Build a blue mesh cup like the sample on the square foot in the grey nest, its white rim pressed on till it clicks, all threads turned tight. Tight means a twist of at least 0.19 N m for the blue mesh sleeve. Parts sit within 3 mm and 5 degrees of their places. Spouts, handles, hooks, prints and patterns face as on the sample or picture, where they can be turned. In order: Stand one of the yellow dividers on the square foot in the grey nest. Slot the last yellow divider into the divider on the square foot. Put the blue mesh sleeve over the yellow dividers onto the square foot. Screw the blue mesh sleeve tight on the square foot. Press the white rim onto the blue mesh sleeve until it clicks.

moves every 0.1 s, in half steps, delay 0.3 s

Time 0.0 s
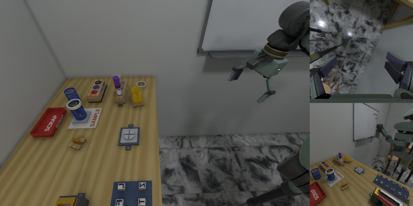C545 R586587354489599504461492592120e665574327

hold
B498497500
B493490500
B487481500
B481473500
B477467499
B476465499
B476465500
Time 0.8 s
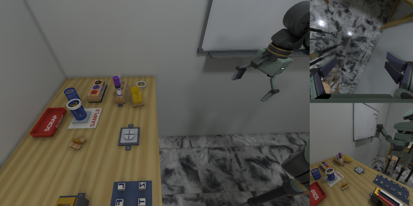C545 R594587357490599504461492592120e673574330

B478469500
B482473500
B488481500
B494491500
hold
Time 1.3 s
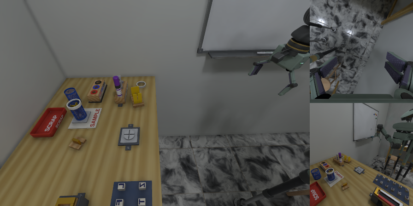C545 R614587365489599504461492592120e693574338

hold
hold
hold
hold
R473504503497500503460e497470497
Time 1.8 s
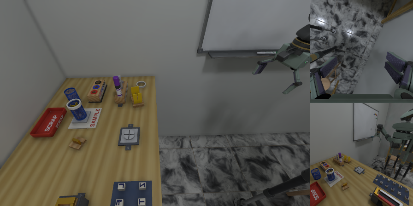C545 R616587366489599504461492592120e695574339

R442508508492500508460e493446499
R415512511490502513460e478426505
R398514512489502516460e468436521
R390514514488502518460e452466545
R389514516488502518460
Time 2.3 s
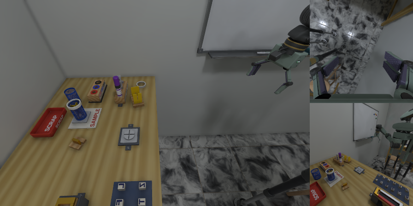C545 R606588367485599500462494592106e693564339

R386514515488502518468
R386514513489502520500
R386516515489504520500
R387516517492504521500
R385514516492504521500
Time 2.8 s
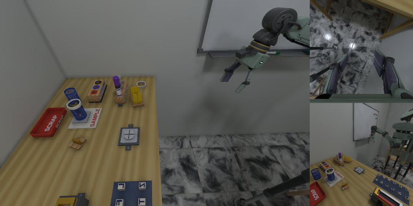C545 R573593372468594488464500593056e677561355

R384514514494502520500
R386514515494502520500
R385514516494504522500
R385516516494504522500
R386516515494504522500
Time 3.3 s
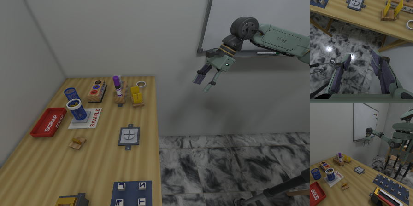C545 R546596376454587483466500594056e659567369

R385514516494504522500
R386514515494504520500
R385514516494504520500
R386516515494504522500
R393514515494504520500
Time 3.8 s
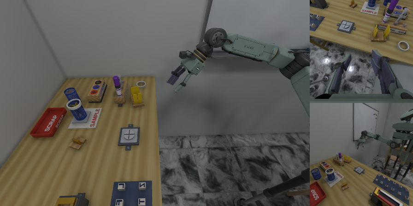C545 R516600381439576480469500595056e639575377

R397512515496504519500
R415510511497504517500
R436510509497502512500
R463506505
hold
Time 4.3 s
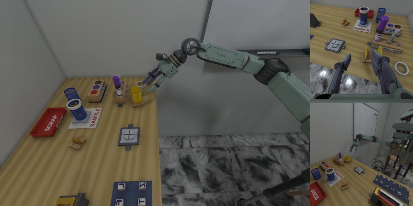C545 R489604385427564478471500596056e620584379

R498498501501502502500
R500500500
hold
hold
hold
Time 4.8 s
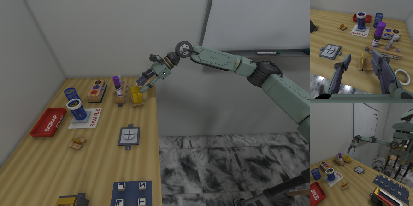C545 R484604385425562478472500596056e616585379

R496520502500500500464
R492542501
R489554500
R489554500
R492546501
R494532501501498502500
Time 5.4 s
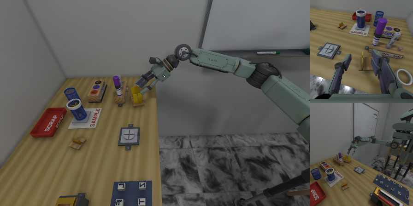C545 R483610386425562478472500596048e615589379

R498516501
R500506500500500500500
hold
R500500500500500500480
hold
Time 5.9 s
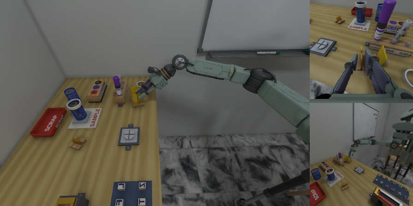C545 R481619386424561477471500596020e615594378

hold
hold
hold
hold
hold
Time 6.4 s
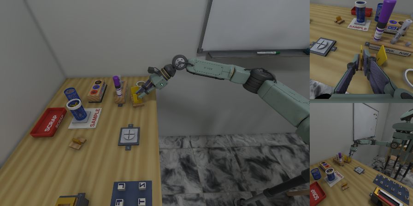C545 R481619386424561477471500596003e615594378

hold
hold
hold
R500474500
R501444497500502500500
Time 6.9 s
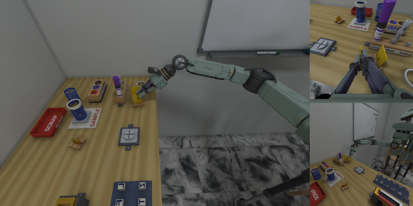C545 R481619386424561477471500596002e615594378

R504418489500506500500
R506412480500514500500
R511436467500524500500e533422501
R516468453500534500500e542416497
R520492445500538500500
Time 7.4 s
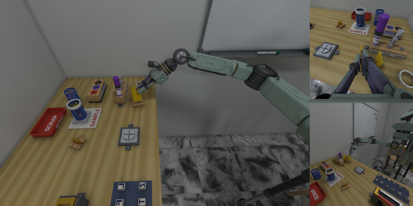C545 R482607385424561480475500597001e616584379

R519500444498538501500
R520502445497538499500
R520502445497538499500
R520502445499538498500
R519500444500540500500
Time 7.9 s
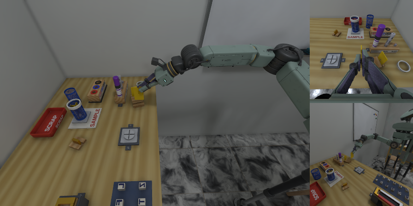C545 R486600371421561505506499600001e624561376

R518498446498540501500e457494497
R519500448498540501500e444516503
R519502448500538500500e435504496
R520500445500540500500e422490487
R519500444500540500500e410502485
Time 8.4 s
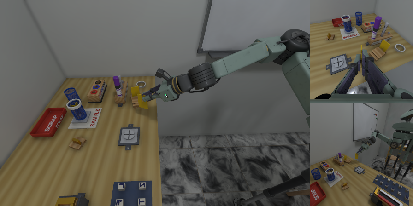C545 R491600357428561532541500591001e616556375

R520500445499540498500e404508481
R520502445499540498500
R521502443499540498500
R521502445499538498500e411468448
R521502445499540498500e413470442
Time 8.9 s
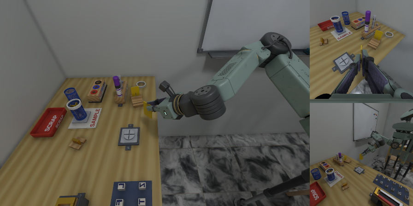C545 R496600342443561555570500571001e593555370

R521500445499540498500
R521502443499540498500e420486437
R521502445499538498500e433466429
R521500443500538500500e445448420
R520500445500538500500e456444416
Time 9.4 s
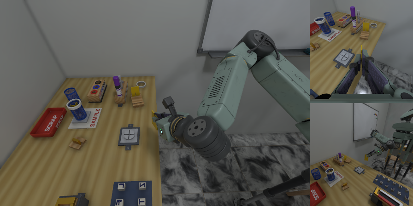C545 R502600327467561572591500542001e570550355

R518500452500534500500e467452425
R516500458497528499500e475466439
R513500466497522499500e483476453
R507500482500512500500e492486473
R502500495500504500500
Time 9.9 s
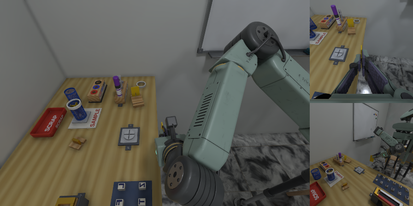C545 R507601313492561579600500510001e559537335

hold
hold
hold
hold
hold
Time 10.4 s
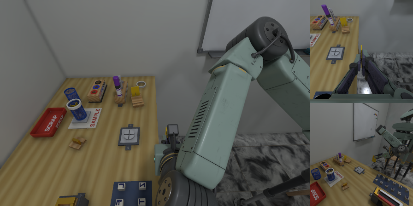C545 R508601309498561579600500502001e558535332

R479502512
R458504523
R437506535
R424506540
R414506547
R412506548
R413506545
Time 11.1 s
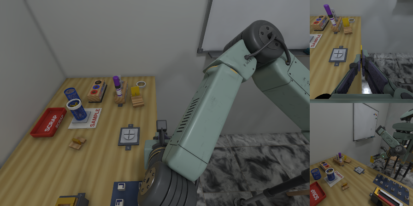C545 R499601315499561579600499501001e555539332

R415508544
R429518538500498500500
R445528529
R470534516
R489534505
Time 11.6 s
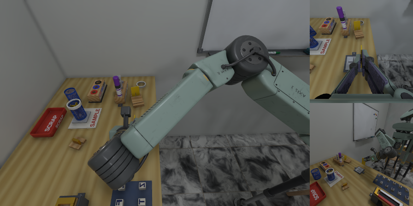C545 R476604328500561579600499501001e548547328

R499532498
R501530497
R500524500
R500518500
R500514500
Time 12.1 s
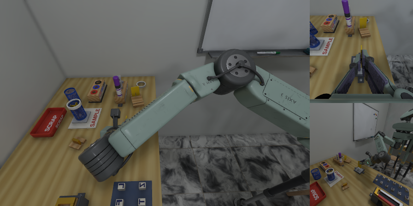C545 R471612330499561579600499502001e545552328

R500512500
R499512498
R499512498
R500516500
R500518500
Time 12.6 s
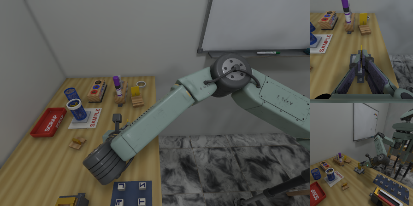C545 R470616331499561579600499502001e545554328

hold
hold
hold
R500502500500500500518
hold
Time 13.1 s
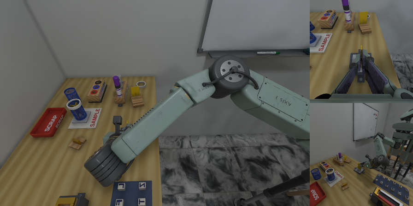C545 R470618330499561579600499502001e544555328

hold
hold
hold
R500500500
hold
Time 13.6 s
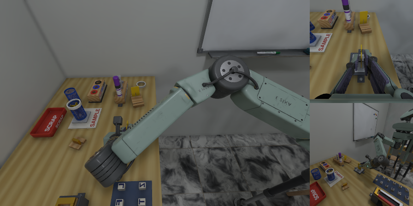C545 R470619330499561579600500502022e544555328

hold
hold
R500474500
R501446502500500500532
R502422510500492500500
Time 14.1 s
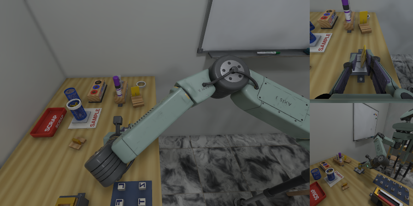C545 R470619330499561579600500502024e544555328

R503418523500484500500
R505444537500474500500
R508478547500466500500e555486570
R507498551502462499500e557516589
R506504554501462502500e561530593
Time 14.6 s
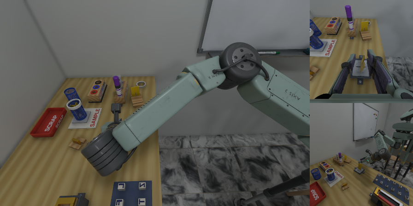C545 R471602335490561578599500513044e553544333

R507504550501462502500e564536585
R507504550501462502500e569542581
R507504551500462500500e575540576
R507504551500462500500e579542570
R507504550501462502500e581534558
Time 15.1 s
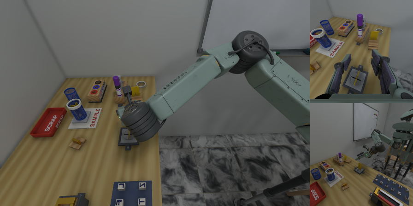C545 R473602347465560572590500544056e570551356

R507504551501462502500e585524550
R507504550501462502500
R508504549501462502500
R509506551500462500500
R509504551500462500500
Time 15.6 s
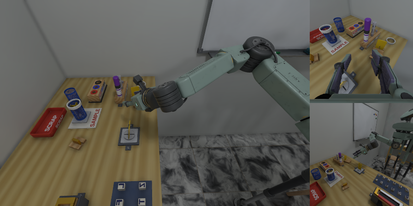C545 R475603361442560555569500572056e592559371

R508504549501462502500
R508504549501462502500
R508504549500462500500
R508504549500462500500
R508504549501462502500
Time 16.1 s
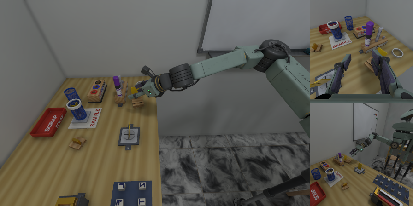C545 R478604374426559532539500592056e612565377

R509504551501462502500
R509502551501462502500
R509502551501462502500
R509504544500462500500
R509504540500464500500
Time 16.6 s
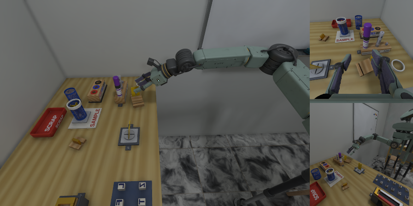C545 R480605387419558504505500600056e620573378

R507504532501470502500
R504504524501478502500
R502502514
hold
hold
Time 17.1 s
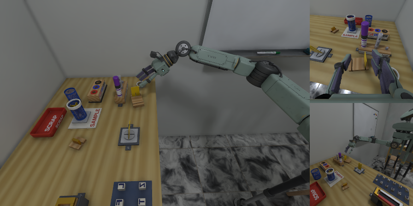C545 R483605398421557479475500597056e613587379

hold
hold
R500500500500498500500
hold
R500500500500500500500
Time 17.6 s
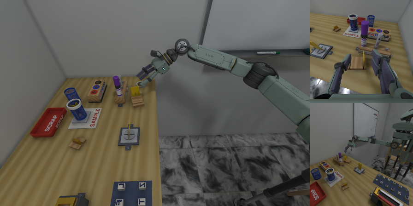C545 R483606400421557477472500596056e613587379

hold
R500500500
R498502501500500500464
R494518501
R490534502
R487544506
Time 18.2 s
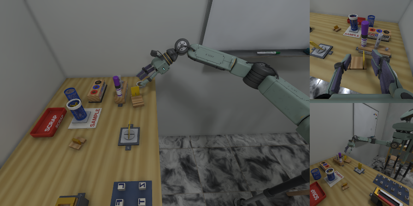C545 R483606400421557477471500596054e612587379

R487544506
R488534503
R492524501
R496512502
R498504501
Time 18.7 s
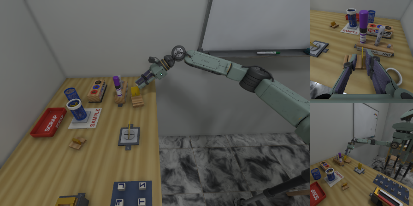C545 R480616401422557476471500596020e609593378

R500500500
R500500500500500500480
hold
hold
hold
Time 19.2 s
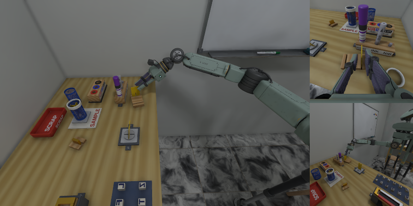C545 R479617401422557476471500596018e609593378

hold
hold
hold
hold
hold
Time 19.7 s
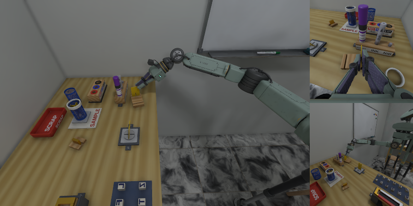C545 R479617401422557476471500596002e609593378

hold
R500478500
R501452497
R501430493500502500500
R501420482500504500500
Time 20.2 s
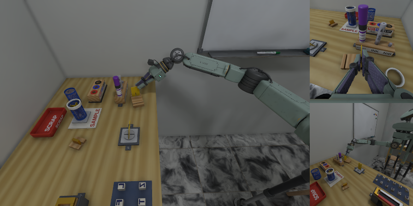C545 R479616401421557476471500596001e609593378

R503426457500506500500
R507438431501510502500
R508460413501514502500
R508476409498516501500
R509482406498514501500
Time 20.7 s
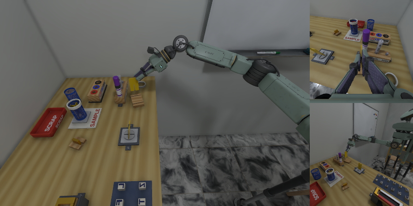C545 R480597392420557481477499597001e614581379

R509480406498514501500
R508480413498514501500
R506482419498512501500
R506488434498510501500
R505490447498508501500e500466489
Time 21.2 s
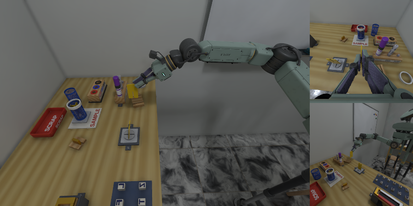C545 R481591367417556493491500600001e622563377

R503496472e498490496
R500498491500502500500e500500500
hold
hold
hold
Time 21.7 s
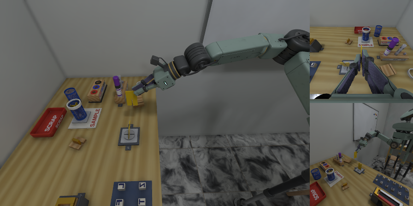C545 R482589356417556498497500600001e622554374

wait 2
R496502482
R496504460e486506502
R494506446e476520506
R492506438499500498500
R494508442
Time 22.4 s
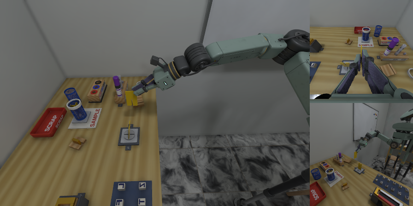C545 R482589353417555498497500600001e621555374

R494508448
R497514469
R498518481
R500518491
R501518497
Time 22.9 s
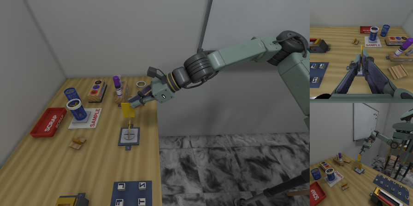C545 R480591339417556498497500600001e614556374

R500518500
R498520501
R493522499
R487524499
R488526497
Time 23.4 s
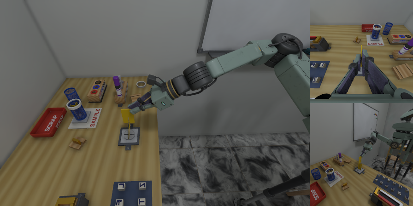C545 R480596337417556498497500600001e613559375

R491528495501500497500
R496526495
R498522496500500500500
R500522496
R500522496e496508502
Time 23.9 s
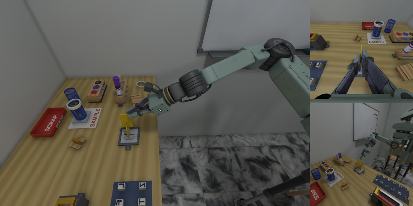C545 R477603336418557498497500600001e609563376

R501526497
R500530500
R501530502
R500524500
R500518500
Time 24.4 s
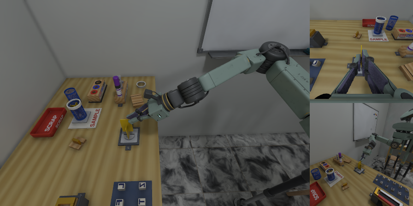C545 R477609336418557498497500600001e609567377

R500516500
R500514500499500498500
R500510500
R500504500
R500502500
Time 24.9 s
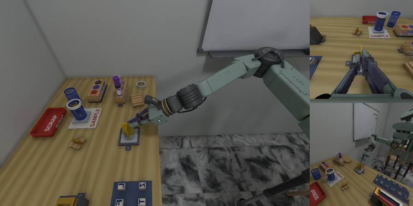C545 R477616336418557498497500600001e608571377

hold
hold
R500502500500500500518
hold
hold
hold
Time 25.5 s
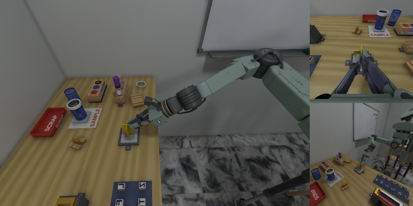C545 R477616336418557497497500600002e608572377

hold
hold
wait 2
R500474500
R498448501501500497540e503450492
R496426502501498493540e499420483
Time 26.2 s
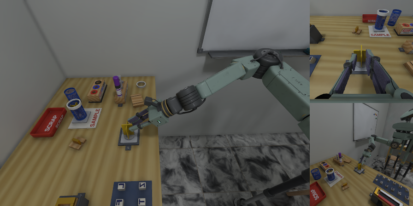C545 R477616336418557497497500600024e608572377

R493420499501494488540e489418476
R486444498504488479540e471448480
R482480495504484470540e453490488
R480500494503484468540e440504487
R480506494503484468539
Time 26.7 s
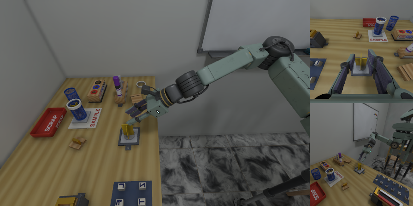C545 R476600336422562496494499600043e606556373

R482506495505482467500
R482508495508482468500
R481508496510484467500
R481508497510484469500
R481506497510484469500
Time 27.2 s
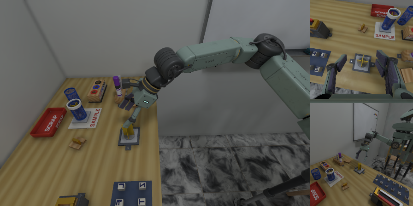C545 R471600334445583488478500598087e588556368

R481506497513484470500
R481506496513484470500
R481506497513484470500
R481504497514484472500
R484504498514486476500
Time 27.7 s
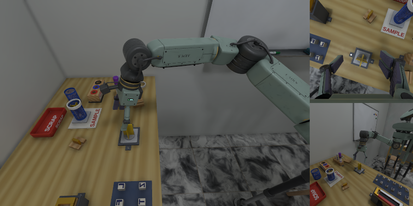C545 R466602334474596490463499593095e568554356

R487504499513488479500
R491504500511492484500
R495502498505496491500
hold
hold
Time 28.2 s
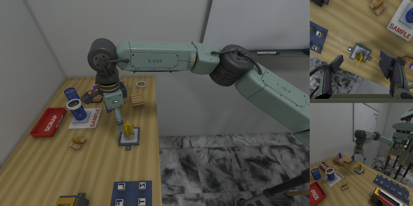C545 R462603333498600498451500587095e552556340

R498500501 B501500500
B506500500
B514500500
B525499500
B535498500
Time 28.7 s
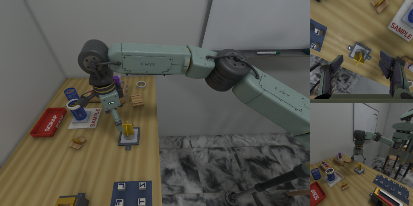C545 R461603333500600500450500587095e550556339

B544497500
B552496500
B558496500
B563496500
R500500500 B567496500
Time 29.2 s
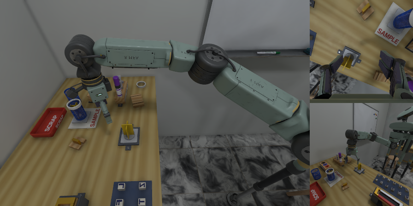C545 R445603346500600500450500587095e534556351

B569496500
B568496500
B566496500
B564497500
B557497500
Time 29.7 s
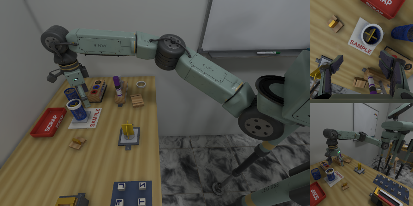C545 R417604368500600500450500587095e506556373

B553497500
B545497500
B536498500
B525498500
B515499500
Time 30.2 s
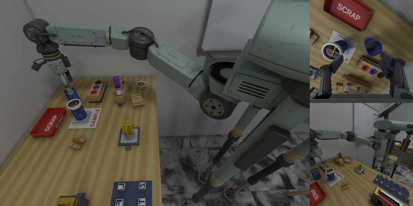C545 R393604386500600500450501587095e482556391

hold
hold
hold
hold
hold
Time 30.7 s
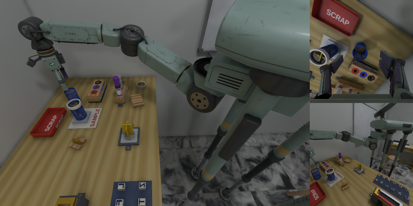C545 R387604391500600500450500587095e476556396

hold
R502502499
R504516500
R506530499
R508538499
R509536500
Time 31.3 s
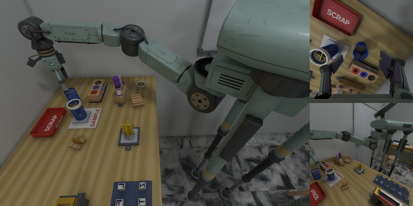C545 R387604391500600500450500587095e477556397

R507522501
R502506499
hold
hold
hold
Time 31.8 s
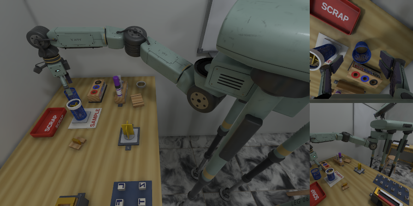C545 R389612391500600500450500587095e478559401

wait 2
R498520501500500500470
R496540500
R496542500
R496534500
R498516501503500501500
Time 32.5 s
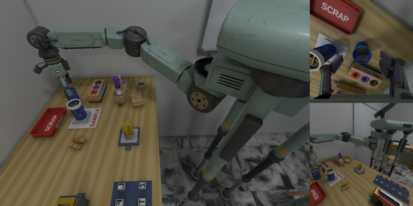C545 R389614390500600500450500587093e478560401

hold
hold
R500500500498500501481
hold
R500500500500500500500
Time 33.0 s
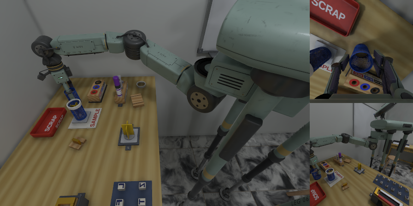C545 R388620391500600501450499587065e478562401

hold
hold
hold
R500500500500500500492
hold
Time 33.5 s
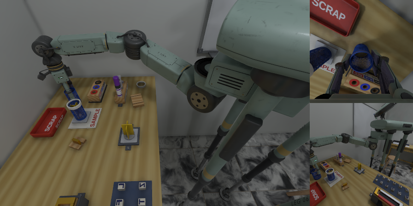C545 R388620391500600500450500587053e478562401

hold
R500500500500500500504
hold
hold
hold
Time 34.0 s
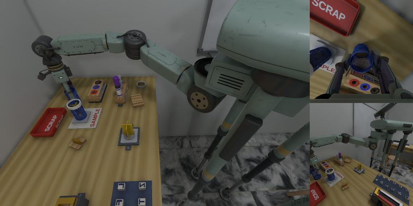C545 R388620391500600500450500587052e478562401

hold
R500474500
R504446498500498500500
R525428491500490500500
R551428482500482500500
R576448475499472498500
R594472469499466498500
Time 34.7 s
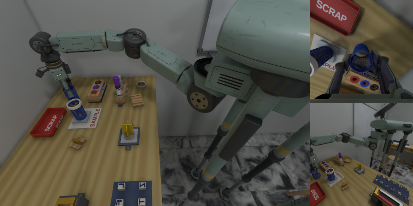C545 R389613390500600500449499586052e480558402

R598486465499464498500
R602488464498462496500e566494550
R604488463498460496500e559512548
R602490464499460498500
R599490461499462498500
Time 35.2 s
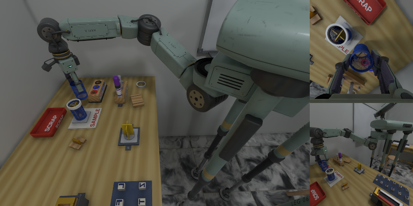C545 R411602382499600501427498568052e498550414

R593488454498462496500
R588488441498462496500
R580490434499462498500
R578490424499460498500
R574488421499460498500
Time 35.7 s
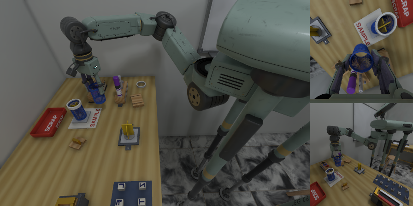C545 R439599369499600500406499535052e511550422

R571488423499462498500
R571490423499464498500
R569490424499464498500
R562490429499466498500
R555492441498472496500
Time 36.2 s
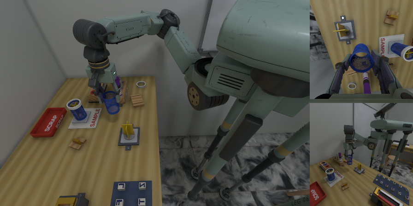C545 R457596351499600501400499503052e511548421

R541494455497478497500
R522496475497488499500
hold
R499500498
hold
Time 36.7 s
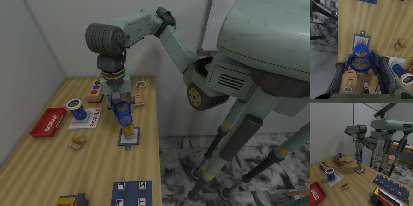C545 R471594335500600500402500478052e506546418

hold
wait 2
R496506502
R493512505500496500500
R495518504500484500500
R498524501500470500500
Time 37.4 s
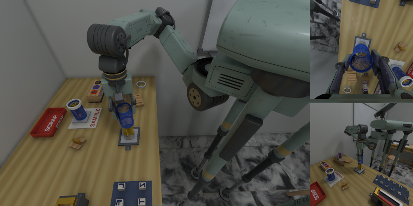C545 R471594335500600500403500478052e505546418

R499536498500464500500
R500550500500464500500
R500558500501462502500
R500558500500462500500
R500550500500462500500
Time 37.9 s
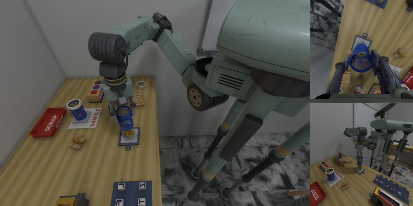C545 R470601335500600500410500457052e502554419

R500536500500464500500
R502526499500464500500
R500518500500466500500
R500512500500478500500
R500508500
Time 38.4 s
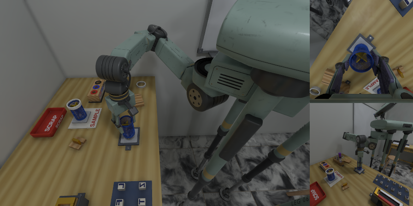C545 R470614335500600500430500429052e498565420

hold
hold
R499504498500532500500
R499504498500564500500
R499504498500588500500
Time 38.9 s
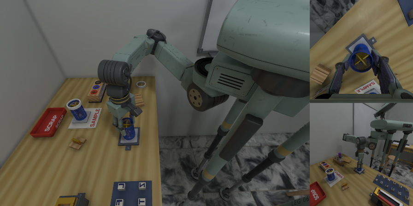C545 R470616335500600500440500420052e498567421

R499504498500600500500
R499504498502604499500
R499504498500606500500
R499504498500608500500e505482496
R499504498500610500500e501492497
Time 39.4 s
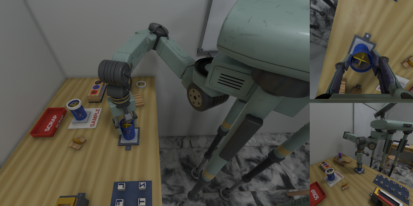C545 R470617335500600500403499475052e502557420

R499504498500608500500e499502503
R499504498500608500500e503494501
R499504498500608500500e496506502
R499504498500606500500e500498500
R497504499500610500500e496506500
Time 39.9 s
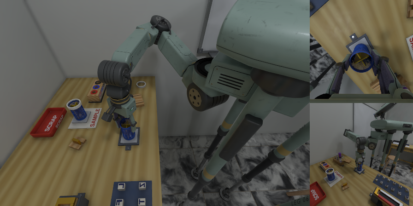C545 R470617335500600501425500567052e503553419

R497504499500608500500e503496501
R497504499500606500500e500504504
R499504498500606500500e503496501
R498504501500606500500e499504503
R498504501500608500500e503498501
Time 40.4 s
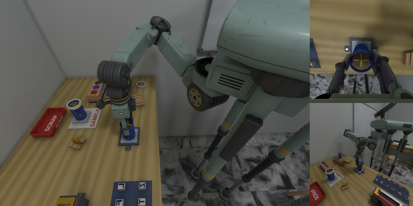C545 R470617335500600500514500599052e503554419

R498504501500610500500e498506501
R500504500501606502500e502496499
R500504500501590502500
R498504501500572500500
R498504501500540500500
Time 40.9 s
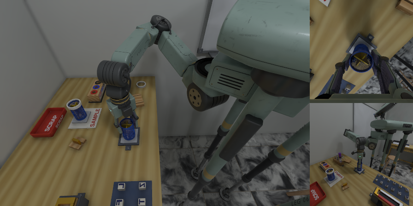C545 R470617335501600500589500545052e503553419

R500504500500516500500
hold
hold
R500500500500500500500
hold
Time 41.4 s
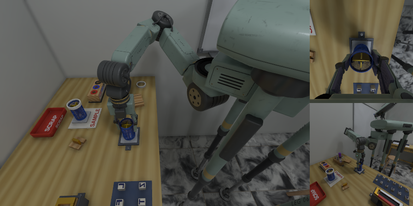C545 R470617335500600500600500504052e505549419

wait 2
R500502500500488500510
R500504500500472500500
R500504500500450500500
R500502500500432500500
R500500500500412500500e481544506
R500500500500398500500
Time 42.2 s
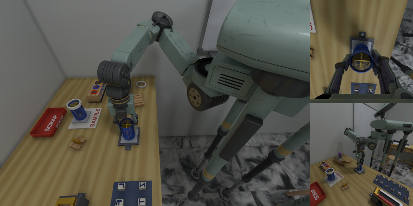C545 R470617335500600500598500518059e504552419

R499500498500392500500
R500500500500390500500e481550502
R500500500500390500500
R500500500500392500500
R500500500500394500500e491522500
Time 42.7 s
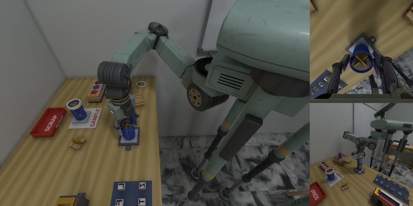C545 R470617335501600500548500588062e499564421

R500500500500392500500e497504499
R500500500500392500500e497504499
R500500500500390500500e501500502
R500500500500392500500
R500500500500390500500e503494501
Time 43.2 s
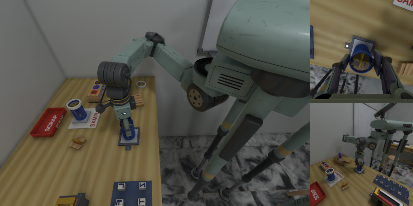C545 R470617335500600500451500587062e496570420

R499500498500392500500
R500500500500392500500e503494501
R500500500500392500500e504496505
R500500500500392500500e502502504
R500500500500392500500e501502502
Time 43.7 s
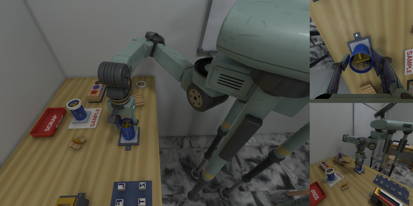C545 R470617335500600500400500505062e496570420

R500500500500390500500e498508501
R500500500500392500500e503496501
R500500500500390500500e500502500
R500500500500392500500e499500498
R500500500500390500500e500500500
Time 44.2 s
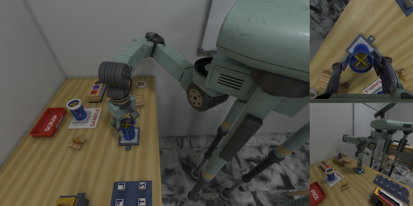C545 R470617335500600500443500418062e497570421

R500500500500392500500e497506497
R500500500500394500500e502494499
R500500500500408500500
R500500500500430500486
R500500500500460500500
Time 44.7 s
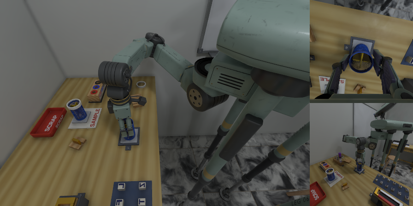C545 R470617335500600499539500408062e497570421

hold
R500500500500502500500
R500502500500512500500
R500502500500536500500
R500502500500562500495
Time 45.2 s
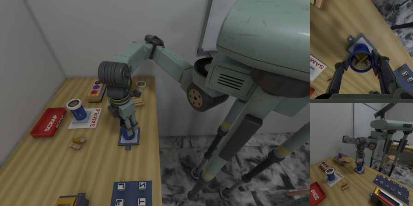C545 R470617335500600500573500432053e496573421

R502502499500584500500
R502502499500600500500e517452499
R502502499500604500500
R502502499500606500500
R502502499500606500500
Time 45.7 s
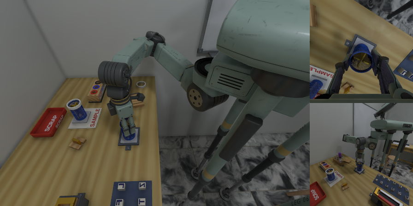C545 R470617335500600500530500405052e499565421

R501502497500606500500
R501502497500606500500e509470496
R501502497500606500500e502490499
R499502498500606500500e496504502
R499502498498606501500e500500500
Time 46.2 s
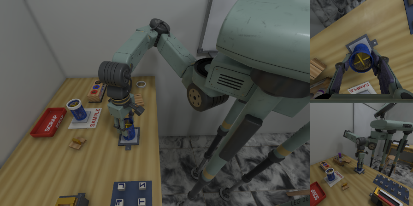C545 R470617335499600500430500429052e503554420

R499502498498604501500e500502500
R499502498500604500500e500498500
R499502498500604500500e498504501
R499502498500606500500e497500499
R499502498498608501500e498506501
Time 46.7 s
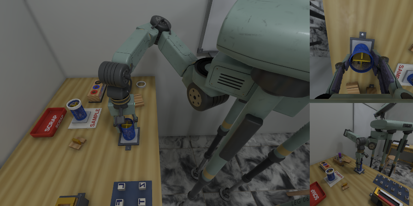C545 R470618335500600500400500509052e503553419

R499502498498604501500e502498499
R499502498500604500500e498502501
R499502498500608500500e497500499
R499502498500606500500e496508502
R499502498500604500500e500500500
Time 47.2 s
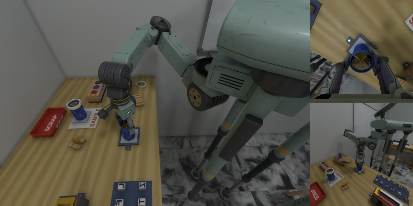C545 R470618335500600500451500587052e503553419

R497502499500604500500e498504501
R498502501500606500500e500500500
R500502500500604500500e500502500
R500502500500604500500e500500500
R500502500500592500500
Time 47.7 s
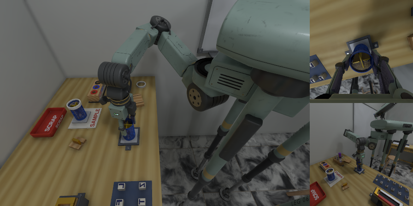C545 R470618335500600500546500589052e502554419

R500502500500580500500
R500502500500562500500e511474495
R500502500500546500500
R500502500500534500500
R501502502500522500500
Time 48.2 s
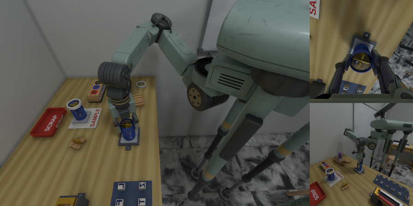C545 R470618335500600500597500525052e504549419

R501500502500512500500
hold
hold
R500500500500500500511
hold
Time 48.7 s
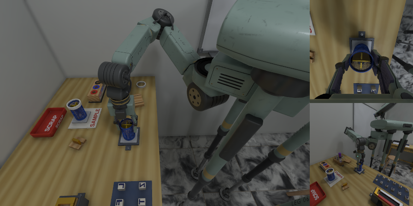C545 R470618335500600500600500504052e505547418

hold
R500500500
hold
hold
R500476500e505498502
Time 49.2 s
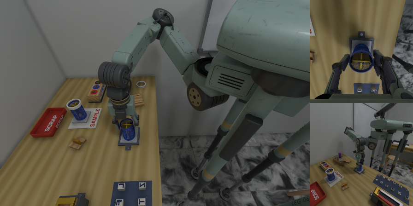C545 R470618335500600500600500504063e505547418

R500452500e499510503
R500440500e493518503
R500444500e496506500
R500464500
hold
hold
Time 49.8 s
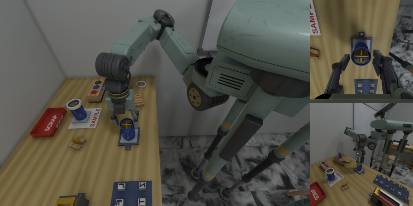C545 R470608335500600499600500503063e505548419

hold
B498502500
B492509500
B485518500
B477527500
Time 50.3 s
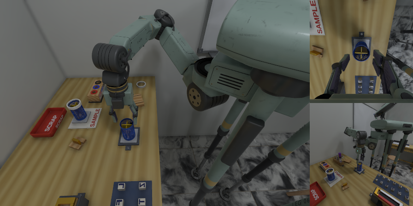C545 R470605335500600500600500504063e506548418

B472533500
B471534501
B472534501
B475529500
B481522500
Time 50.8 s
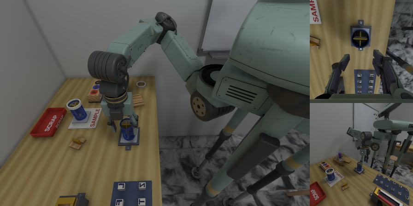C545 R472605319500600500600500504063e507548400

B489513500
hold
hold
hold
hold
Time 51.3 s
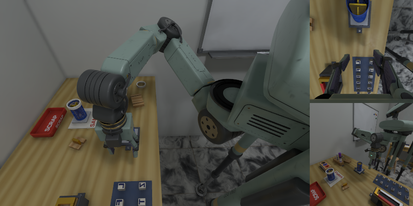C545 R473605302500600500600500504063e509548386

hold
hold
R501500528500496500526
R501500556500492500500
R502500584500490500500
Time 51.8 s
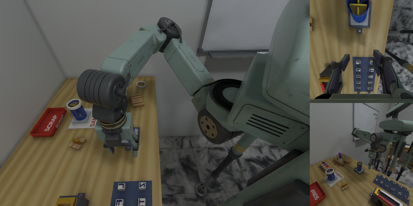C545 R473605303500600500600500504063e509548387

R502500602500488500500e579548550
R503500610500486500500e586554547
R504500612502486499500e595532537
R502500613502486499500e597510522
R503500615502484499500e598498513
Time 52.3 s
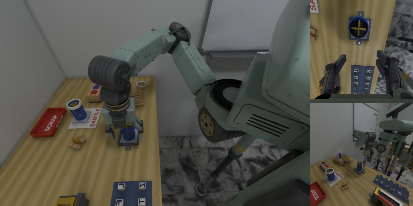C545 R474605323500600499599500512089e527559398

R502500613502484499500e588496507
R501500611502486499500e573500503
R501500611503486501500e568492496
R502500613503486501500e559496496
R503500615502486499500e547504497
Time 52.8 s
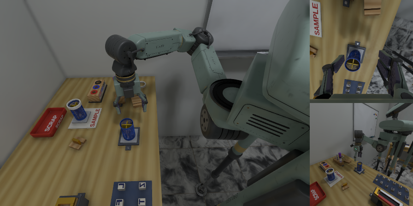C545 R475605353500600499597500526089e551561402

R502502613500486500500e541492493
R501510611503486501500e532494494
R503520610503486501500e520512500
R501538607503484501500
R500550603503484501500
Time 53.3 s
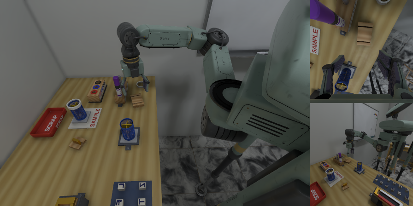C545 R476606384500600499592500539089e564560401

R500558598502486499500
R500560594502486499500
R500558588503486501500
R500556583503488501500
R499546571503490501500
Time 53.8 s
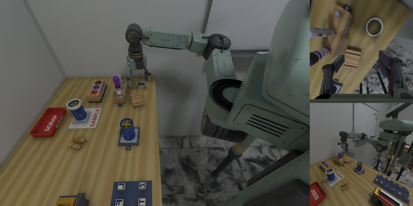C545 R477617411501600499586500551089e566569402

R499536551503492501500
R497520528
R498506510
R498500501500500500500
hold
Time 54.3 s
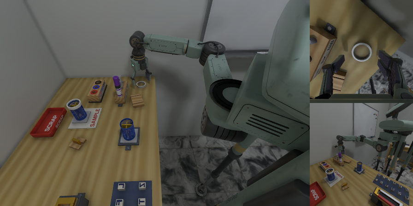C545 R478630430500600500581500559089e564575403

hold
hold
hold
R497508497500500500488
R496516495
R496518495
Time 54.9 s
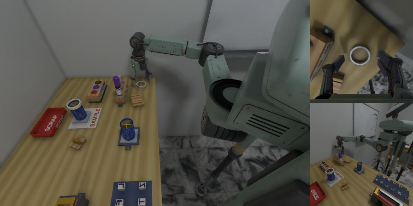C545 R478630430500600500581500559089e564575403

R499514498
hold
R500502500
R500500500501500502469
hold
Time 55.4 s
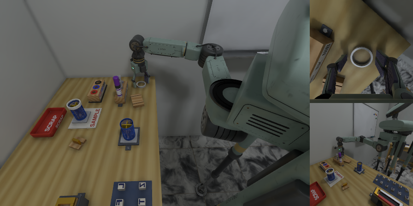C545 R477633429500600500581500559077e563577404

R500500500
hold
hold
hold
hold
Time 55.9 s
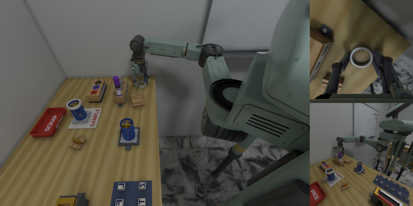C545 R477633429500600500581500559058e564577404

hold
hold
hold
R500474500
R499446494
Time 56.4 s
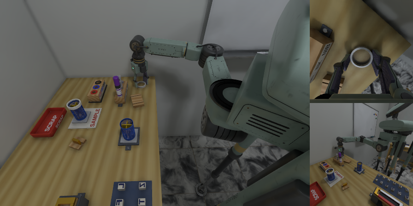C545 R477633429500600500581500559057e564577404

R498428470
R496422443
R496428421
R495438410499500498500
R495448404e496474495
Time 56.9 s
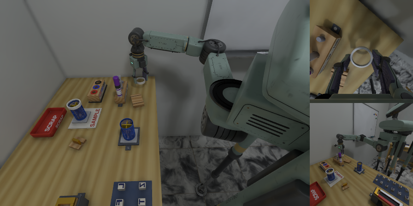C545 R476619423499600501581500559057e564570403

R494454398
R492468394
R492482392
R493494390
R493498390
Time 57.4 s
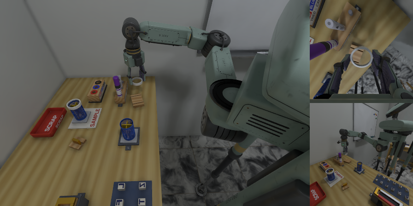C545 R475606397500600501581499559057e563561401

R493500390
R492500388
R494502387
R494502387e443482495
R492500394
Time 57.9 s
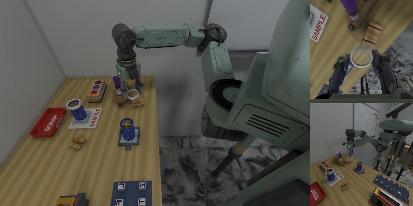C545 R472605367500600501581499559057e555555400

R493500400
R494500417e441488489
R497500438e445518500
R498500466e462524504
R497500488
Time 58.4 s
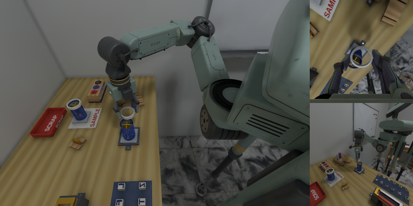C545 R470605339500600501581499559057e540549398

R499500498
hold
hold
hold
hold
R499510498
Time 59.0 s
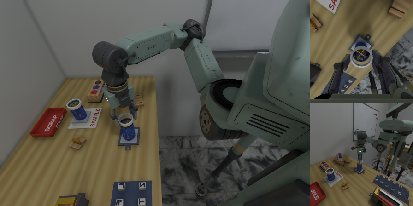C545 R470605336500600500581500559057e535552398

R500518496
R500518496
R499514498
R500512500
R500510500
hold
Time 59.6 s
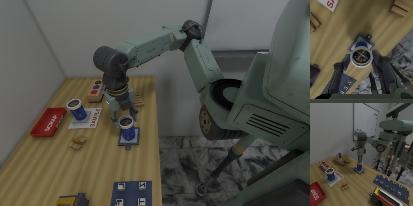C545 R470609335500600500581500559057e534553398

hold
hold
R501504502
R501510502
R500512500
R500514500
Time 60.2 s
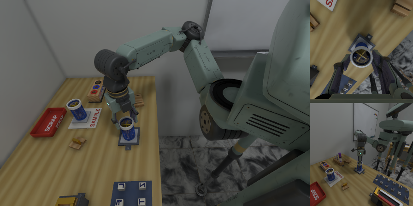C545 R470610335500600500581500559057e534554399

R500518500
R500520500
R500522500
R500522500
hold
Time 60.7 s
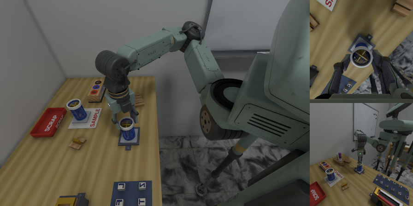C545 R470611335499600500581500559057e534554399

hold
R500514500
R500506500
R500502500
R500498500
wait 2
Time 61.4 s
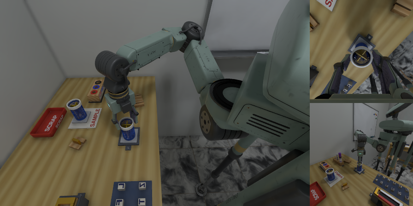C545 R470611335500600500581500559057e534554399

R500498500499500498514
hold
hold
hold
hold
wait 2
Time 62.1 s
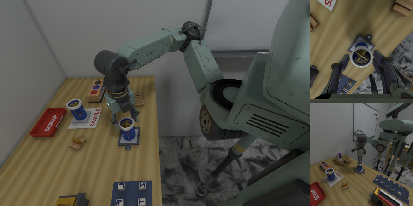C545 R470610335500600500581500559071e534554399

hold
R500486500
R500462500
R509438496500500500512
R526420490e518472492
R545422482e525474493
R559440476
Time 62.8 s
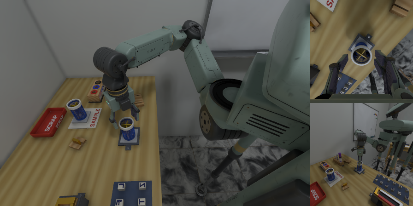C545 R471603335500600500581500559072e535551398

R559456476
R553466481
R536478486
R515492494
hold
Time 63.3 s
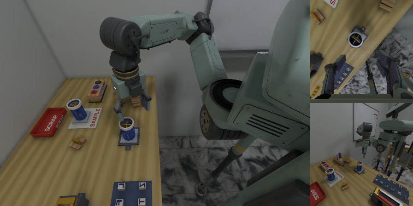C545 R483588330500600500580500559083e543545396

hold
hold
hold
hold
hold
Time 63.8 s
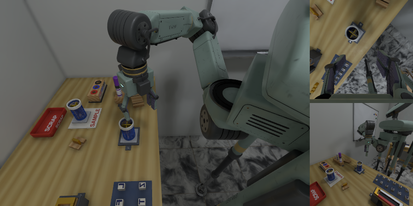C545 R486586329500600500581500559083e544544396

hold
hold
hold
hold
hold
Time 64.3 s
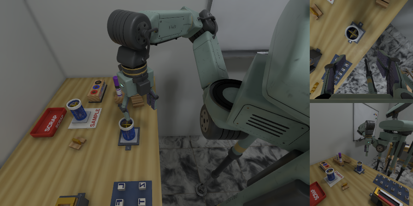C545 R486586329501600500581500559083e544544396

hold
hold
hold
hold
hold
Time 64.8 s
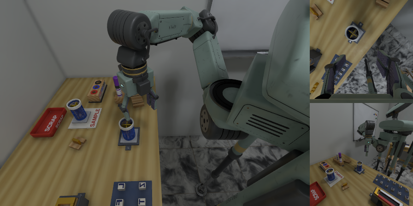C545 R486586329501600500581500559083e544544396

done
